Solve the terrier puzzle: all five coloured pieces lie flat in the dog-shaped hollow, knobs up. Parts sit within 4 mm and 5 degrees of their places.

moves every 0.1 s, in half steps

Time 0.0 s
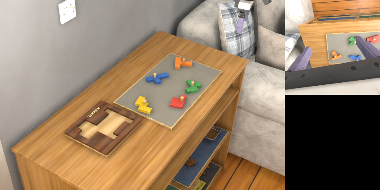C538 R611712641500600500462500408110e697676627

hold
Re498510506
Re495526514
hold
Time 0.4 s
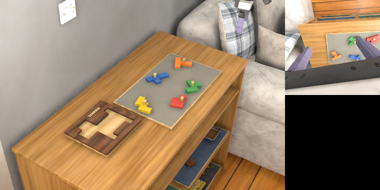C538 R611712641499600500462500408110e697679629

hold
hold
hold
B503503500
B510509500
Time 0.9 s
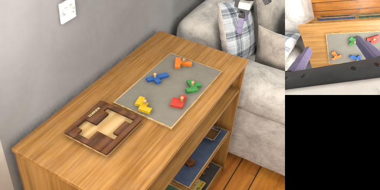C538 R611712641499600500462500408110e696680629

B519517500
B527525500
B533531500
B537535501
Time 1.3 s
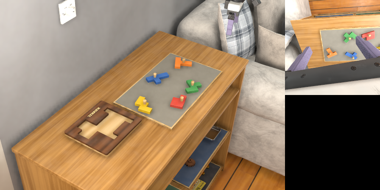C538 R600712637499600500462500408110e683680624

B540538501
B542539500
B541538500
B539536500
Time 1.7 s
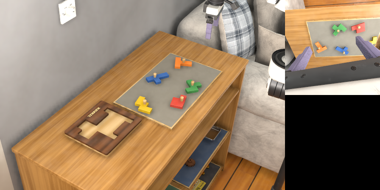C538 R574712627500600500462500408110e660680615

B534532500
B529526500
B522520501
B514513500
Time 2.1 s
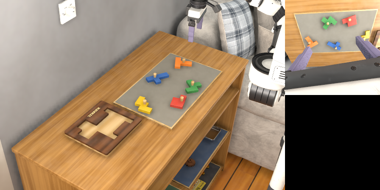C538 R558712620500600500462500407110e643680609

hold
hold
hold
hold
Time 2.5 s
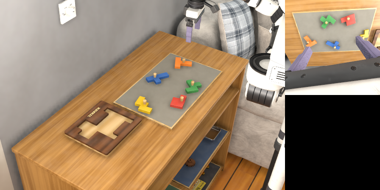C538 R557712620499600500462500408110e642680608

hold
hold
hold
R503518502500502500460
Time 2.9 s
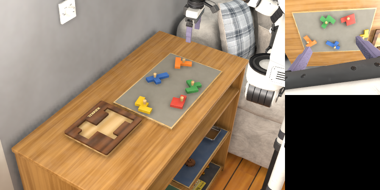C538 R557712620499600500462500408110e642680608

R504540505500504500460
R507562510500506500460
R510578513500508500500e519534504
R512592511500510500460e523538502
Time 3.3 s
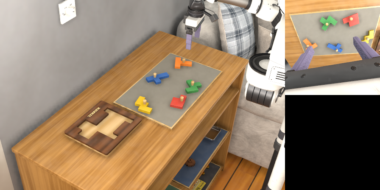C538 R558722621500600500459500409099e645686609

R512598511500508500460e519546504
R512602514500508500460e519550504
R512600514500510500467e518548503
R510600513500510500500e513546502
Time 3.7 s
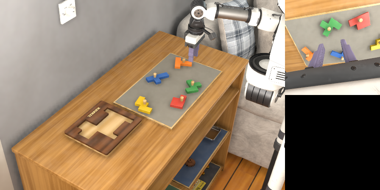C538 R560744624500600500453500412041e649696610

R510598513500510500500e510550503
R510592510500508500500e509548502
R508580506500508500500e507538500
R505562504500506500500e502528501
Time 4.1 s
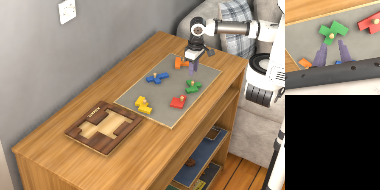C538 R562766626500600500446500416030e651706610

R502540504500504500500
R500520503
R500506500500502500500
hold
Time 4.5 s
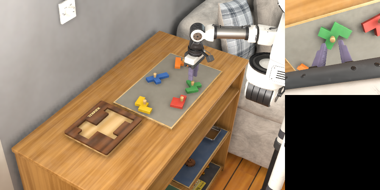C538 R562772627500600500444500417030e651708610

hold
R501508498
R502518497
R502528497
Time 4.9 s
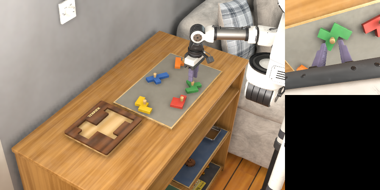C538 R563774626500600500444500417030e651710610

R501532498
R500528500
R500522500
R500512500
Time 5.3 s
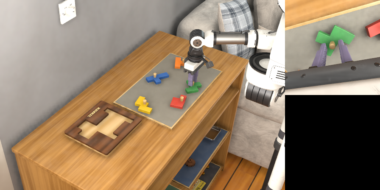C538 R563780626500600499444500417030e651713610

hold
hold
hold
R500500500502500501470
hold
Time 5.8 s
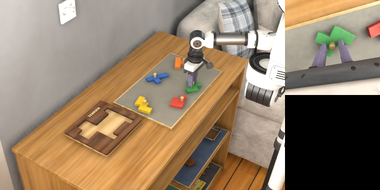C538 R563780626500600500444500417030e651713610

hold
hold
hold
hold
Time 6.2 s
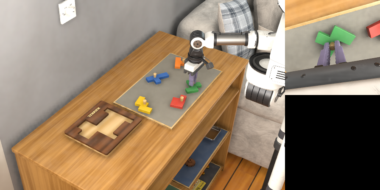C538 R563780626499600500444500417013e651713610

R500488500
R500470500
R493448492501498498500
R477432480498494499500e478458509
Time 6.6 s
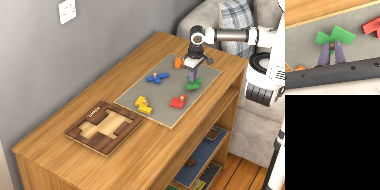C538 R562772625500600501445500416013e651711610

R455436464498480499500e460462517
R435458446500460500500e440476523
R422482437500442500500e427490528
R421496436500432500500e422500527
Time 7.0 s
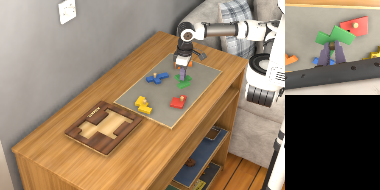C538 R547764614500600500476500403013e639705615

R419498434499428502500e418502523
R422500434500428500500e413504520
R422500434500426500500e406504515
R421500436500426500500e407504510
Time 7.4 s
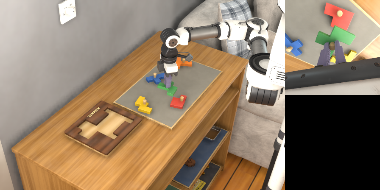C538 R530764599500600500531500405013e620705620

R421500436499426502500e405502504
R419500434499426502500
R421500436500426500500
R422500434500426500500
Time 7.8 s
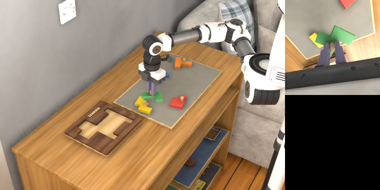C538 R513764585501600500577500436013e598706619

R422500434499428502500e404502481
R421500436499428502500e406496475
R421500436500428500500
R420502433500430500500
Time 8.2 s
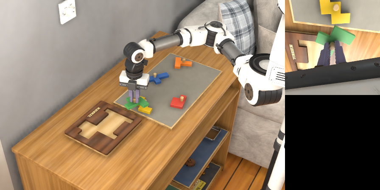C538 R495764571501600500599499484013e577707614

R424512438499442502500
R434528445499462502500e430512463
R453540462500480503500
R478540483
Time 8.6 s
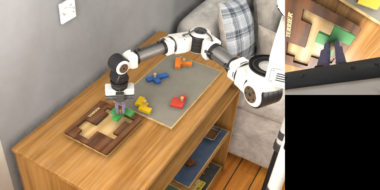C538 R483771561500600500599500510013e561710606

R495530496
R500514500
hold
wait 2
R503502500
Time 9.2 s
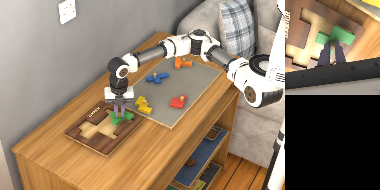C538 R483774561500600500600500510013e561712606

R504504498
R504508498
R501510498
R500514500
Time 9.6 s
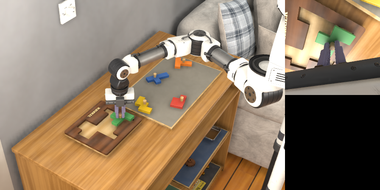C538 R483775561500600500600500510013e561713606

R500518500
R500520500
R500518500
R500510500
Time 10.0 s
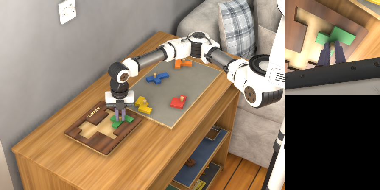C538 R483779561500600500600500510013e561715606

hold
hold
R500502500500500500517
hold
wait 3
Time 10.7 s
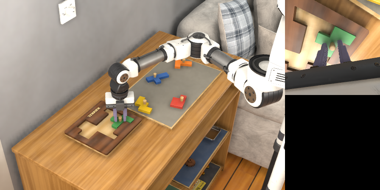C538 R483780561500600500600500510030e561715606

hold
R500488500
R502470501
R508452513
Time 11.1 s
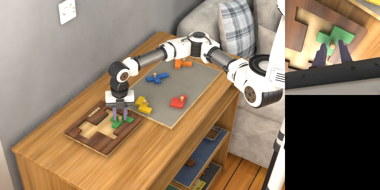C538 R483778561500600500600500510030e561714606

R520440533e530464517
R535446554e550466527
R548466576e565484534
R555486586e578494536
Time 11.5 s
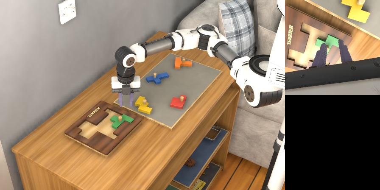C538 R490766572499600501600501510030e571708612

R557498590e579496532
R557500590e580500527
R557500590e576502522
R557500590e578504519
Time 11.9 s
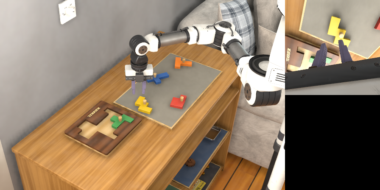C538 R501766589499600500600501510030e589708618

R556500592e575500514
R556500592e573500510
R557500590e565502506
R557500590e565502504
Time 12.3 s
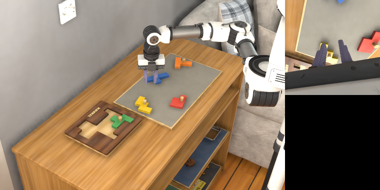C538 R516766611500600500600500510030e605709620

R557500590e562500501
R556500592e556504499
R556498592e547500498
R557500590e545502496
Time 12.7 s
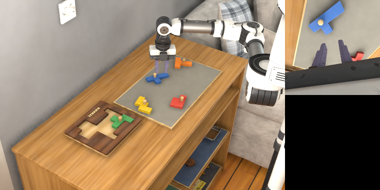C538 R528766631500600500600500510030e618709620

R556500589500500500500e538502496
R554500591e534498495
R556500592e525498496
R557498590e520500497
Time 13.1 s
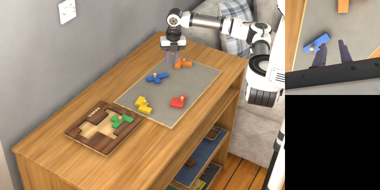C538 R541766650500600500600500510030e625709619

R557500590e514500498
R554506588e508500499
R548512579
R536522559
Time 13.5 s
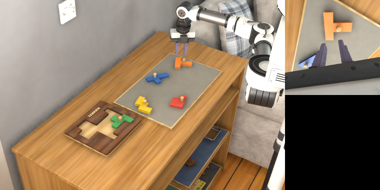C538 R551767667500600500600500510030e627710619

R521530536
R509526514
R502512504
hold
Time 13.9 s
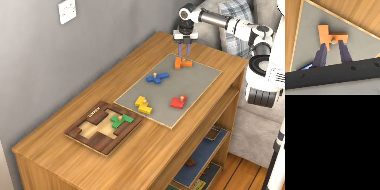C538 R556772674500600500600500510030e627713619

hold
R502508497
R505518496
R507528498e506510499
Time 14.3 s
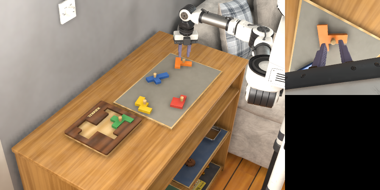C538 R556774673500600500600500510030e628714619

R504532498e503510500
R501530498e500510500
R500526500
hold
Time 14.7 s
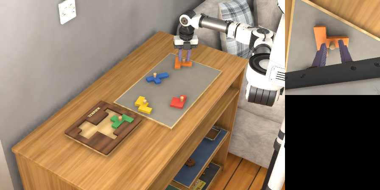C538 R556779673500600500600500510030e628716618

R500504500
hold
hold
R500500500500500500470
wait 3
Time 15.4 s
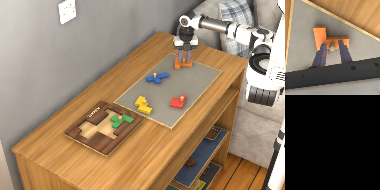C538 R556780673500600500600500510027e628717618

hold
hold
hold
hold
R500488500
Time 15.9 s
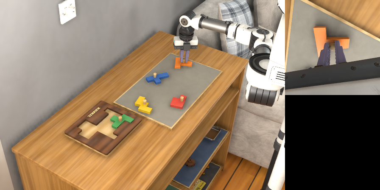C538 R556780673500600500600500510013e628717618

R500468500
R493446490
R479432472500504500500
R463438452500512500500e494462501
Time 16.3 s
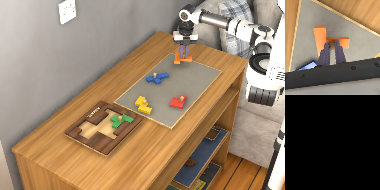C538 R554770670500600501600500508013e628712618

R444462431498524499500
R435484416498536499500
R430496413500548500500e475496504
R432500414500554500500e469498504
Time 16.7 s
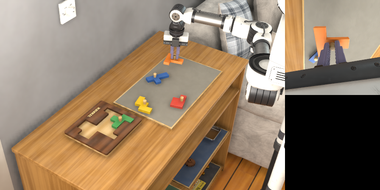C538 R541765654500600501599500483013e624709619

R430500413497556500500e462496504
R430500413499556502500
R432502414500556500500
R432498414500556500500
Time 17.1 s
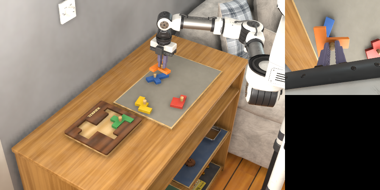C538 R526765635500600501583500444013e615708620

R432500414500556500500e437496500
R430500413500556500500e434490498
R430500413500556500500e434494495
R432502411499556502500e429498492
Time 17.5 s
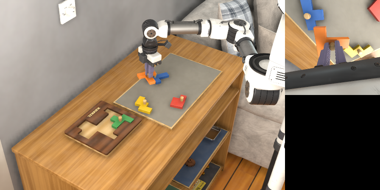C538 R511765616500600501553500415013e600707620

R432502414499556502500
R432498414500556500500
R430498413500556500500
R430500413500556500500e419496474
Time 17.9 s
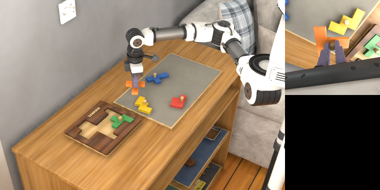C538 R496765598500600500514500401013e583707616

R432500414499556502500e420494470
R432500414499552502500e419496464
R430502413500548500500e421498458
R436512419502538501500e425502456
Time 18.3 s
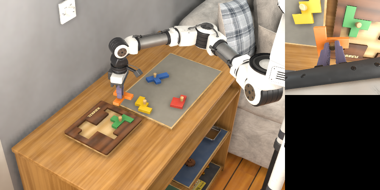C538 R481765579501600500475500403013e565706608

R444528431502524501500e436512459
R462538451499512502500
R481542476
R495532494
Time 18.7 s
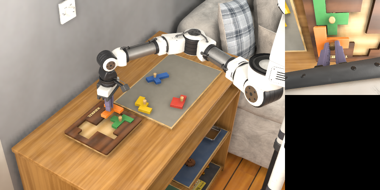C538 R472773568500600500464500407013e555710602

R500514500
hold
hold
R499502502
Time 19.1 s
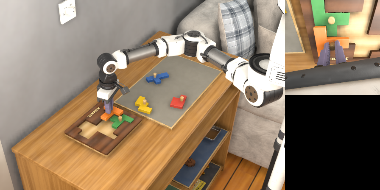C538 R472774568500600500464500407013e555711602

R498504503500498500500
R499506502
R500508500
R500512500
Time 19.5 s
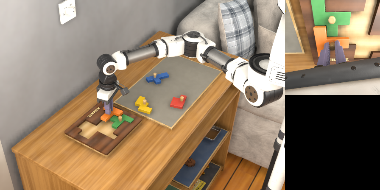C538 R472776568500600500465500406013e555712602

R500516500
R500518500
R500516500
R500510500
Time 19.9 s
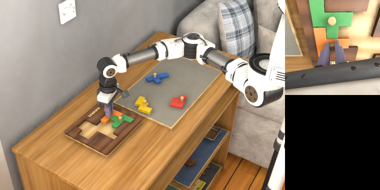C538 R472779568500600500465500406013e555714602

hold
hold
R500502500500500500517
hold
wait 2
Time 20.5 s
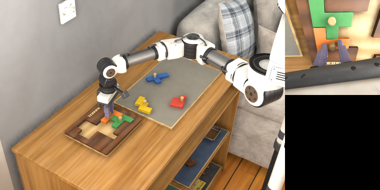C538 R472780568500600500465500406030e555714602

hold
hold
R500488500
R502470501e500480503
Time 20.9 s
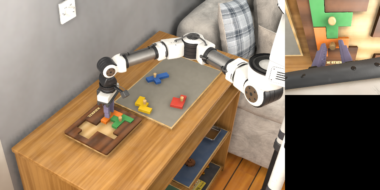C538 R472779568500600500465500406030e555714602

R508452513e510470507
R520440533e528464519
R536446555
R548466573
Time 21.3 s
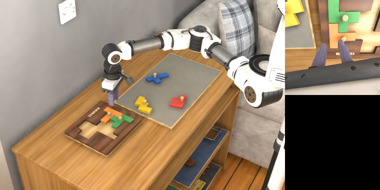C538 R476768575500600500465500406030e561707606

R554486585
R557496590e574494538
R558500589e570496533
R558500589e571498528
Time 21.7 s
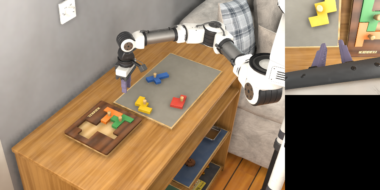C538 R490766596500600500465500406030e576706614

R558502589e569504524
R557500590e563500520
R557500590e561498516
R557500590e560500513
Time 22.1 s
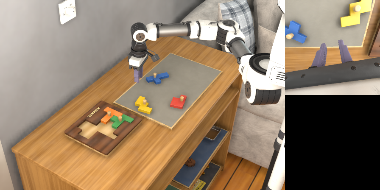C538 R503766616500600500465500406030e591707618

R557500590e557502510
R558502589e557500508
R556508585e551504506
R550516577e538506503
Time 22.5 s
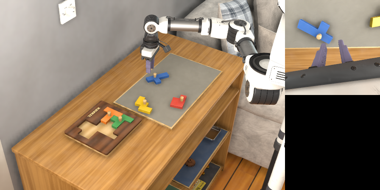C538 R515767634500600500465499406030e603707620

R536524559
R520530533
R509522514
R504512505
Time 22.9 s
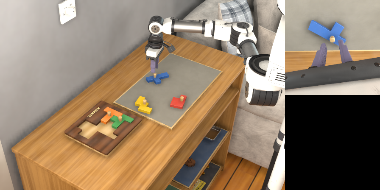C538 R519772641500600500465500406030e607710620

hold
hold
hold
R502508497
R504516495
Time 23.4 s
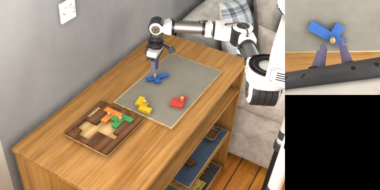C538 R520773641500600500465500406030e607711620

R502526497
R501532498
R500528500
R500520500
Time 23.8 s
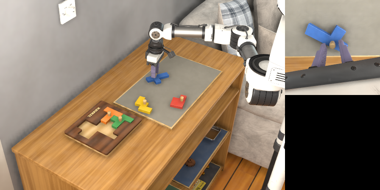C538 R520779640500600500465500406030e607714620

R500512500
hold
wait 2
R500500500500500500470
hold
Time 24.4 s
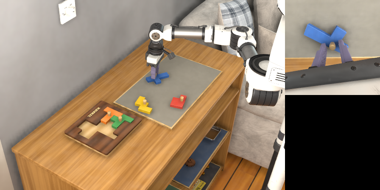C538 R520780640500600500465500406030e607715620

hold
hold
hold
hold
R500488500
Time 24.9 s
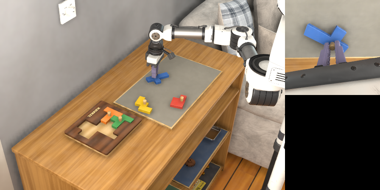C538 R520780640500600500465500406013e607715620

R500470500
R493448490500498500500e496470499
R483434472500496500500e488460499
R468440449500484500500e477466498
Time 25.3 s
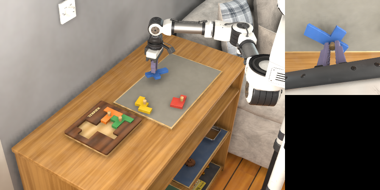C538 R518770638500600500466500406013e606709620

R454462428500464500500e465480496
R445482414500448500500e454492495
R441494408500436500500e440498493
R440500410500432500500e437502490
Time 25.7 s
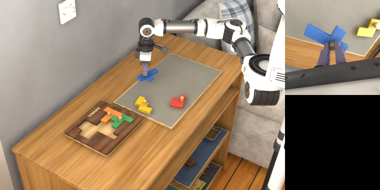C538 R507765620500600500502500400013e597707619

R440500410500430500500e437502488
R441500408500430500500e432502484
R441500408500430500500e430500480
R441500408499430502500e430504477
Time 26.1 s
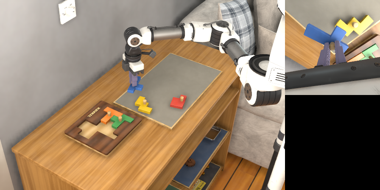C538 R494765601500600501552500415013e582707616

R441500408499430502500e426502472
R440500410500428500500e427502468
R442500411500428500500e423506462
R441500408500430500500e428504459
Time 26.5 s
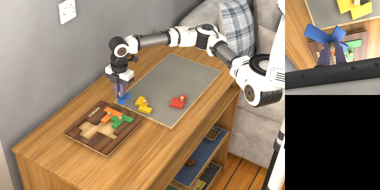C538 R481765581500600500589500454013e566708609

R441500408499430502500e428498453
R441500408499432502500
R441500408500436500500
R445512416500448500500
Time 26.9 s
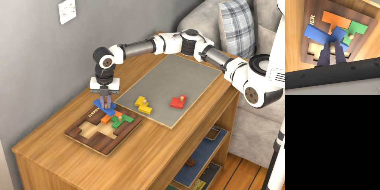C538 R468765561501600500600499503013e550709597

R453530430500466503500e444514448
R467540450500482503500e463518462
R485542476e482518481
R496532495
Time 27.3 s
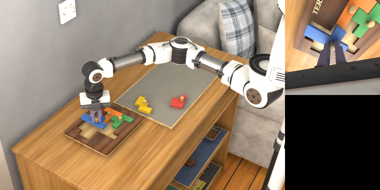C538 R461773550500600500598500520013e541713589

R499510502
hold
hold
hold
R502502501
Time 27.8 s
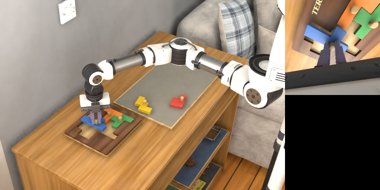C538 R460775550500600500598500519013e542713589

R502504501
R500506500
R500510500
R500514500
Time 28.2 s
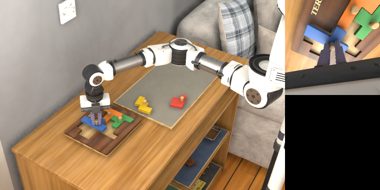C538 R460776550500600500598500519013e542714589

R500516500
R500516500
R500516500
hold
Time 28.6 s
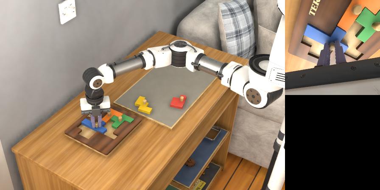C538 R460780550500600500598500519013e542716589

hold
hold
R500502500500500500517
hold
hold
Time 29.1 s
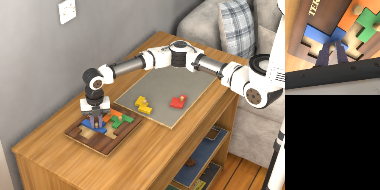C538 R460780550500600500598500519026e542716589

hold
hold
hold
R500490503
R502472501
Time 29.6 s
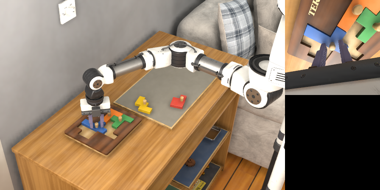C538 R460779551500600500598500519030e542716589

R511452508e509472512
R526440522e525462526
R547446540
R567466558
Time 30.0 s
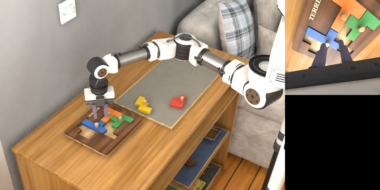C538 R466768555499600500598501519030e547710595

R575484566
R578496569e580492560
R581500568500500497500
R581502568
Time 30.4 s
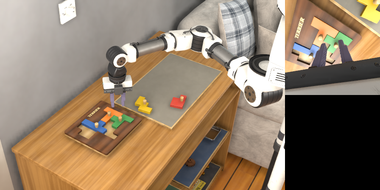C538 R483766570499600500598501519030e565708608

R581502568
R580502570e591496538
R574506565
R567516558
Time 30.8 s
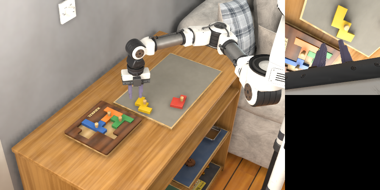C538 R500767584500600500598500519030e584709617

R550524543
R530530527
R514524511
R505512504
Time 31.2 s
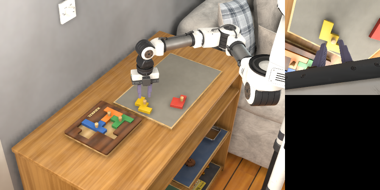C538 R508772590500600500598500519030e593712619

hold
hold
R501508498
R502516497
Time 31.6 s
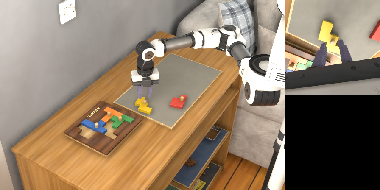C538 R508773590500600500598500519030e593713619

R502524497
R501530498e500506500
R500528500e500504500
R500520500
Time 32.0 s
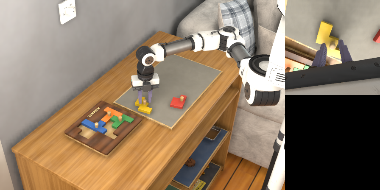C538 R508779590500600500598500519030e593715619

R500510500
hold
hold
R500500500500500500470
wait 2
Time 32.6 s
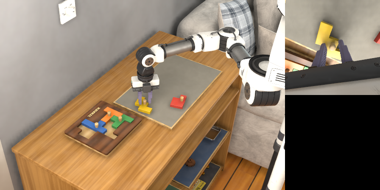C538 R508780590500600500598500519028e593715619

hold
hold
hold
R500496500
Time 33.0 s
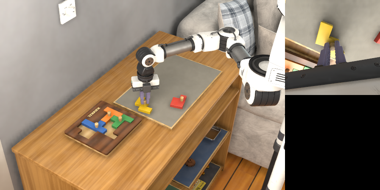C538 R508780590500600500598500519013e593715619

R501480498
R496458495
R483440480500502500500
R468434459500504500500
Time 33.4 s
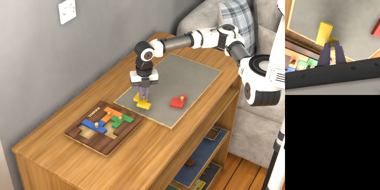C538 R506770587500600500598500518013e592712618

R452452437500506500500e430470480
R437476420500510500500e412480471
R430492413500512500500e406492465
R432500411500512500500e410498460
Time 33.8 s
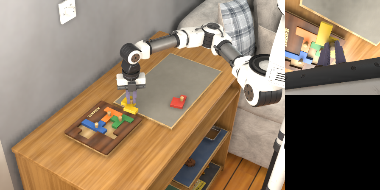C538 R492765570500600500599500511013e574708613

R432502411500512500500e412498454
R432504414500512503500
R440520423500510503500
R451536436500508500500
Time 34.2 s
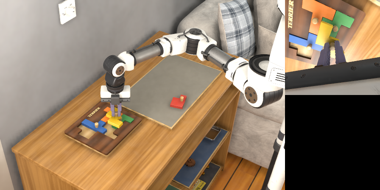C538 R479768552500600500600500503013e556709602

R470542463
R488538486e488518493
R498522499e502508501
R500506500e502500501
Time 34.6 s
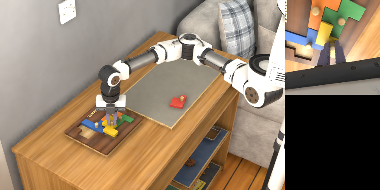C538 R476775549500600500600500502013e551713598

hold
hold
R500502500
R500504500500498500500
R498506499
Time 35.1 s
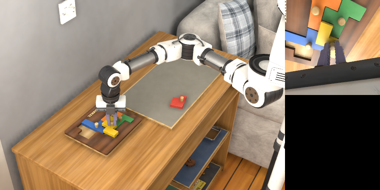C538 R476775549500600500600500503013e551713598

R498508499
R500512500
R500514500
R500516500
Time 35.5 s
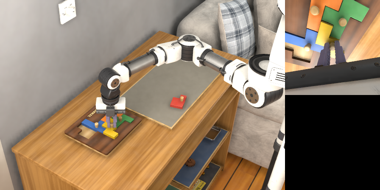C538 R476778549500600500600500503013e551714598

R500514500
R500508500
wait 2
R500502500500500500517
hold
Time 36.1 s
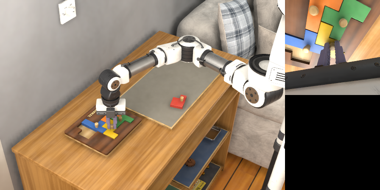C538 R476779549500600500600500503013e551715598

hold
hold
hold
hold
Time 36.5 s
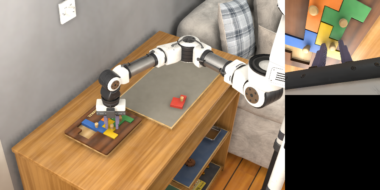C538 R476780549500600500600500503030e551715598

R500488500
R502470501
R513452510
R532440521e532464524
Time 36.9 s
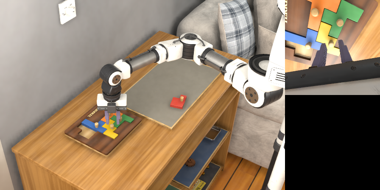C538 R478772550500600500600500503030e552713599

R555446536e551466538
R574468551e574478551
R584486558
R590500560
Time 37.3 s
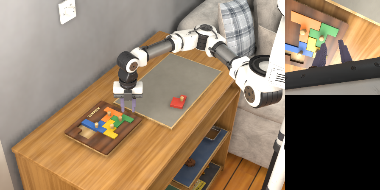C538 R494766561499600500600501503030e567708609

R590500560
R590502560e603498540
R590500560
R589500562
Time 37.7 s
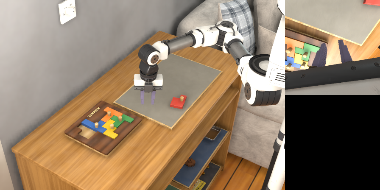C538 R513766574499600500600501503030e589708618

R587502560
R587500560e610496510
R590500560
R590500560
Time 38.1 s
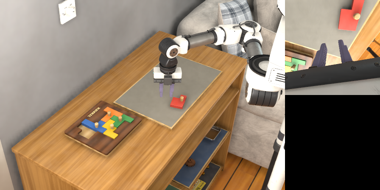C538 R533766587499600500600501503030e613709620

R585506556
R576516552e595508484
R558524539e571508488
R533530522
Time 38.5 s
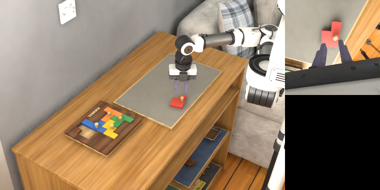C538 R547769596499600500600501503030e634711617

R514526511
hold
hold
R500500500
hold
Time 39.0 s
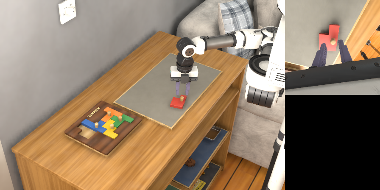C538 R548772597500600500600500503030e636713616

R500504500
R502510497
R502520497
R501528498
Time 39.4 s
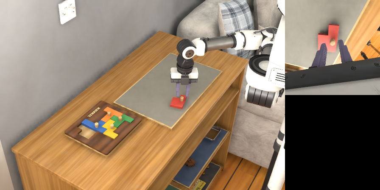C538 R549774597500600500600500503030e637714616

R500528500
R500524500
R500516500
hold
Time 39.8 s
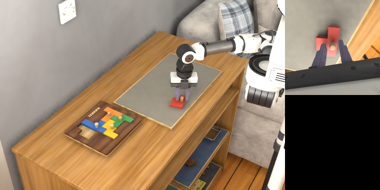C538 R549779597500600500600500503030e636717616

hold
R500500500
hold
R500500500500500500470
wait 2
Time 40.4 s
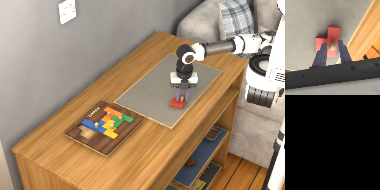C538 R549780597500600500600500503021e637717616

hold
hold
hold
R500490500
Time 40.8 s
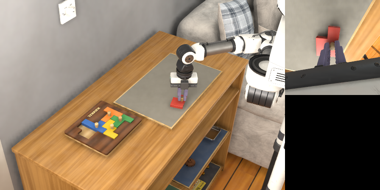C538 R549779597500600500600500503013e637717616

R500470500
R488448493e485470506
R468434483500498500500
R442442471500488500500
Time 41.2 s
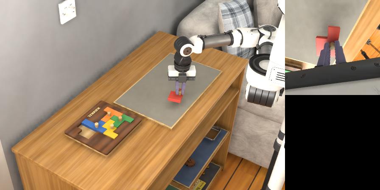C538 R544768594500600500600500504013e633712617

R422466461500478500500
R411484456500470500500e390486513
R411496456500466500500e391488506
R415500456500462500500
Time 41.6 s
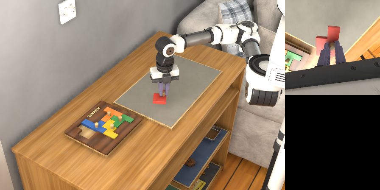C538 R525765585501600500596499527013e610708620

R415500456499462502500
R414500458499464502500
R414500458499464502500
R417500458499462502500e410496477
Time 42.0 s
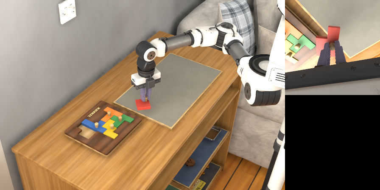C538 R507765576501600500585500553013e589710618

R417498458502462501500
R415498456502462501500
R415500456499464502500
R414500458499464502500e423498460
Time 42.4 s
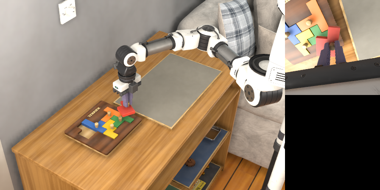C538 R488765567501600500567500574013e569709611

R416498459500462503500
R415496456500462503500
R415498456499464502500
R414500458499464502500e428496439
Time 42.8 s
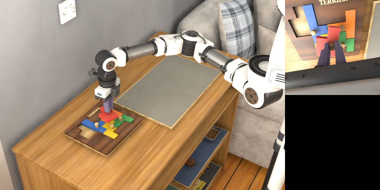C538 R470765558501600500543500590013e552710599

R410502457500464503500
R414510458500470503500
R423528462502480501500
R444540475502490501500
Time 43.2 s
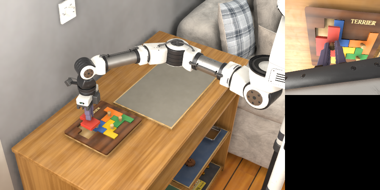C538 R453769549501600500525499597013e537711584

R472542487
R491530498
R499514502
hold
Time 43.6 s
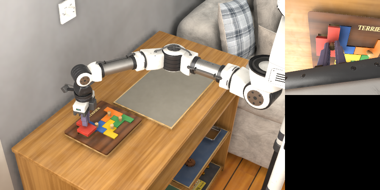C538 R451774548500600500524499597013e534714580

hold
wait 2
R500502503
R502504504500498500500
R500508503
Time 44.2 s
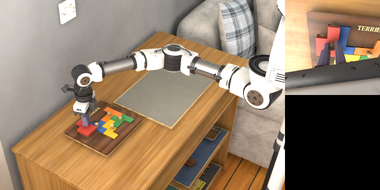C538 R451775549500600500524500597013e535715580

R499510502
R500512500e498500499
R500514500e500500500
R500516500e500504500
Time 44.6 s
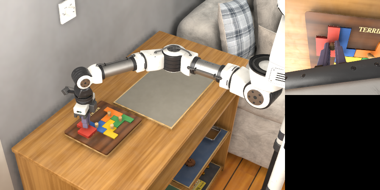C538 R451778549500600501524499597013e535715580

R500516500
R500510500
hold
hold
R500502500500500500517
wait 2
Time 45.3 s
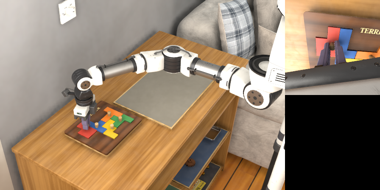C538 R451780549500600501524499597013e535716580

hold
hold
hold
R500488500
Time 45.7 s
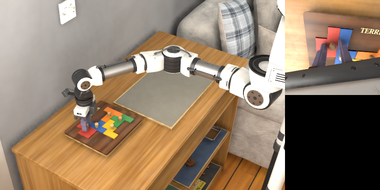C538 R451780549500600501524499597030e535716580

R500470500
R506446499
R514422498
R531414496e516456522
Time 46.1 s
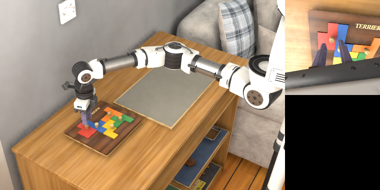C538 R452769549500600500524500597030e536712582

R549416492e529452534
R559432492e536460539
R558452493
R541470496
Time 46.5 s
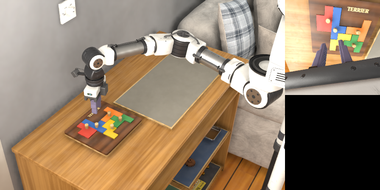C538 R463754547499600501524500597030e542703589

R518488496
R504498498
hold
hold
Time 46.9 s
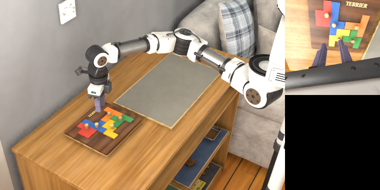C538 R465752547500600500524500597030e543703590

hold
hold
hold
hold
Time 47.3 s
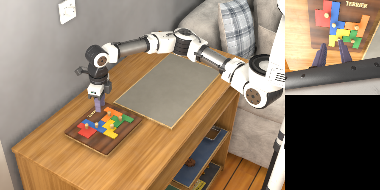C538 R465752547500600500524500597030e543703590

hold
hold
hold
hold
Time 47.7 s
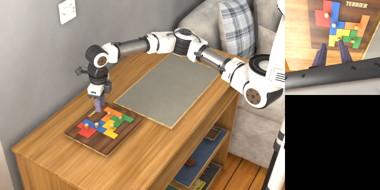C538 R465752547500600500524500597030e543703590

done
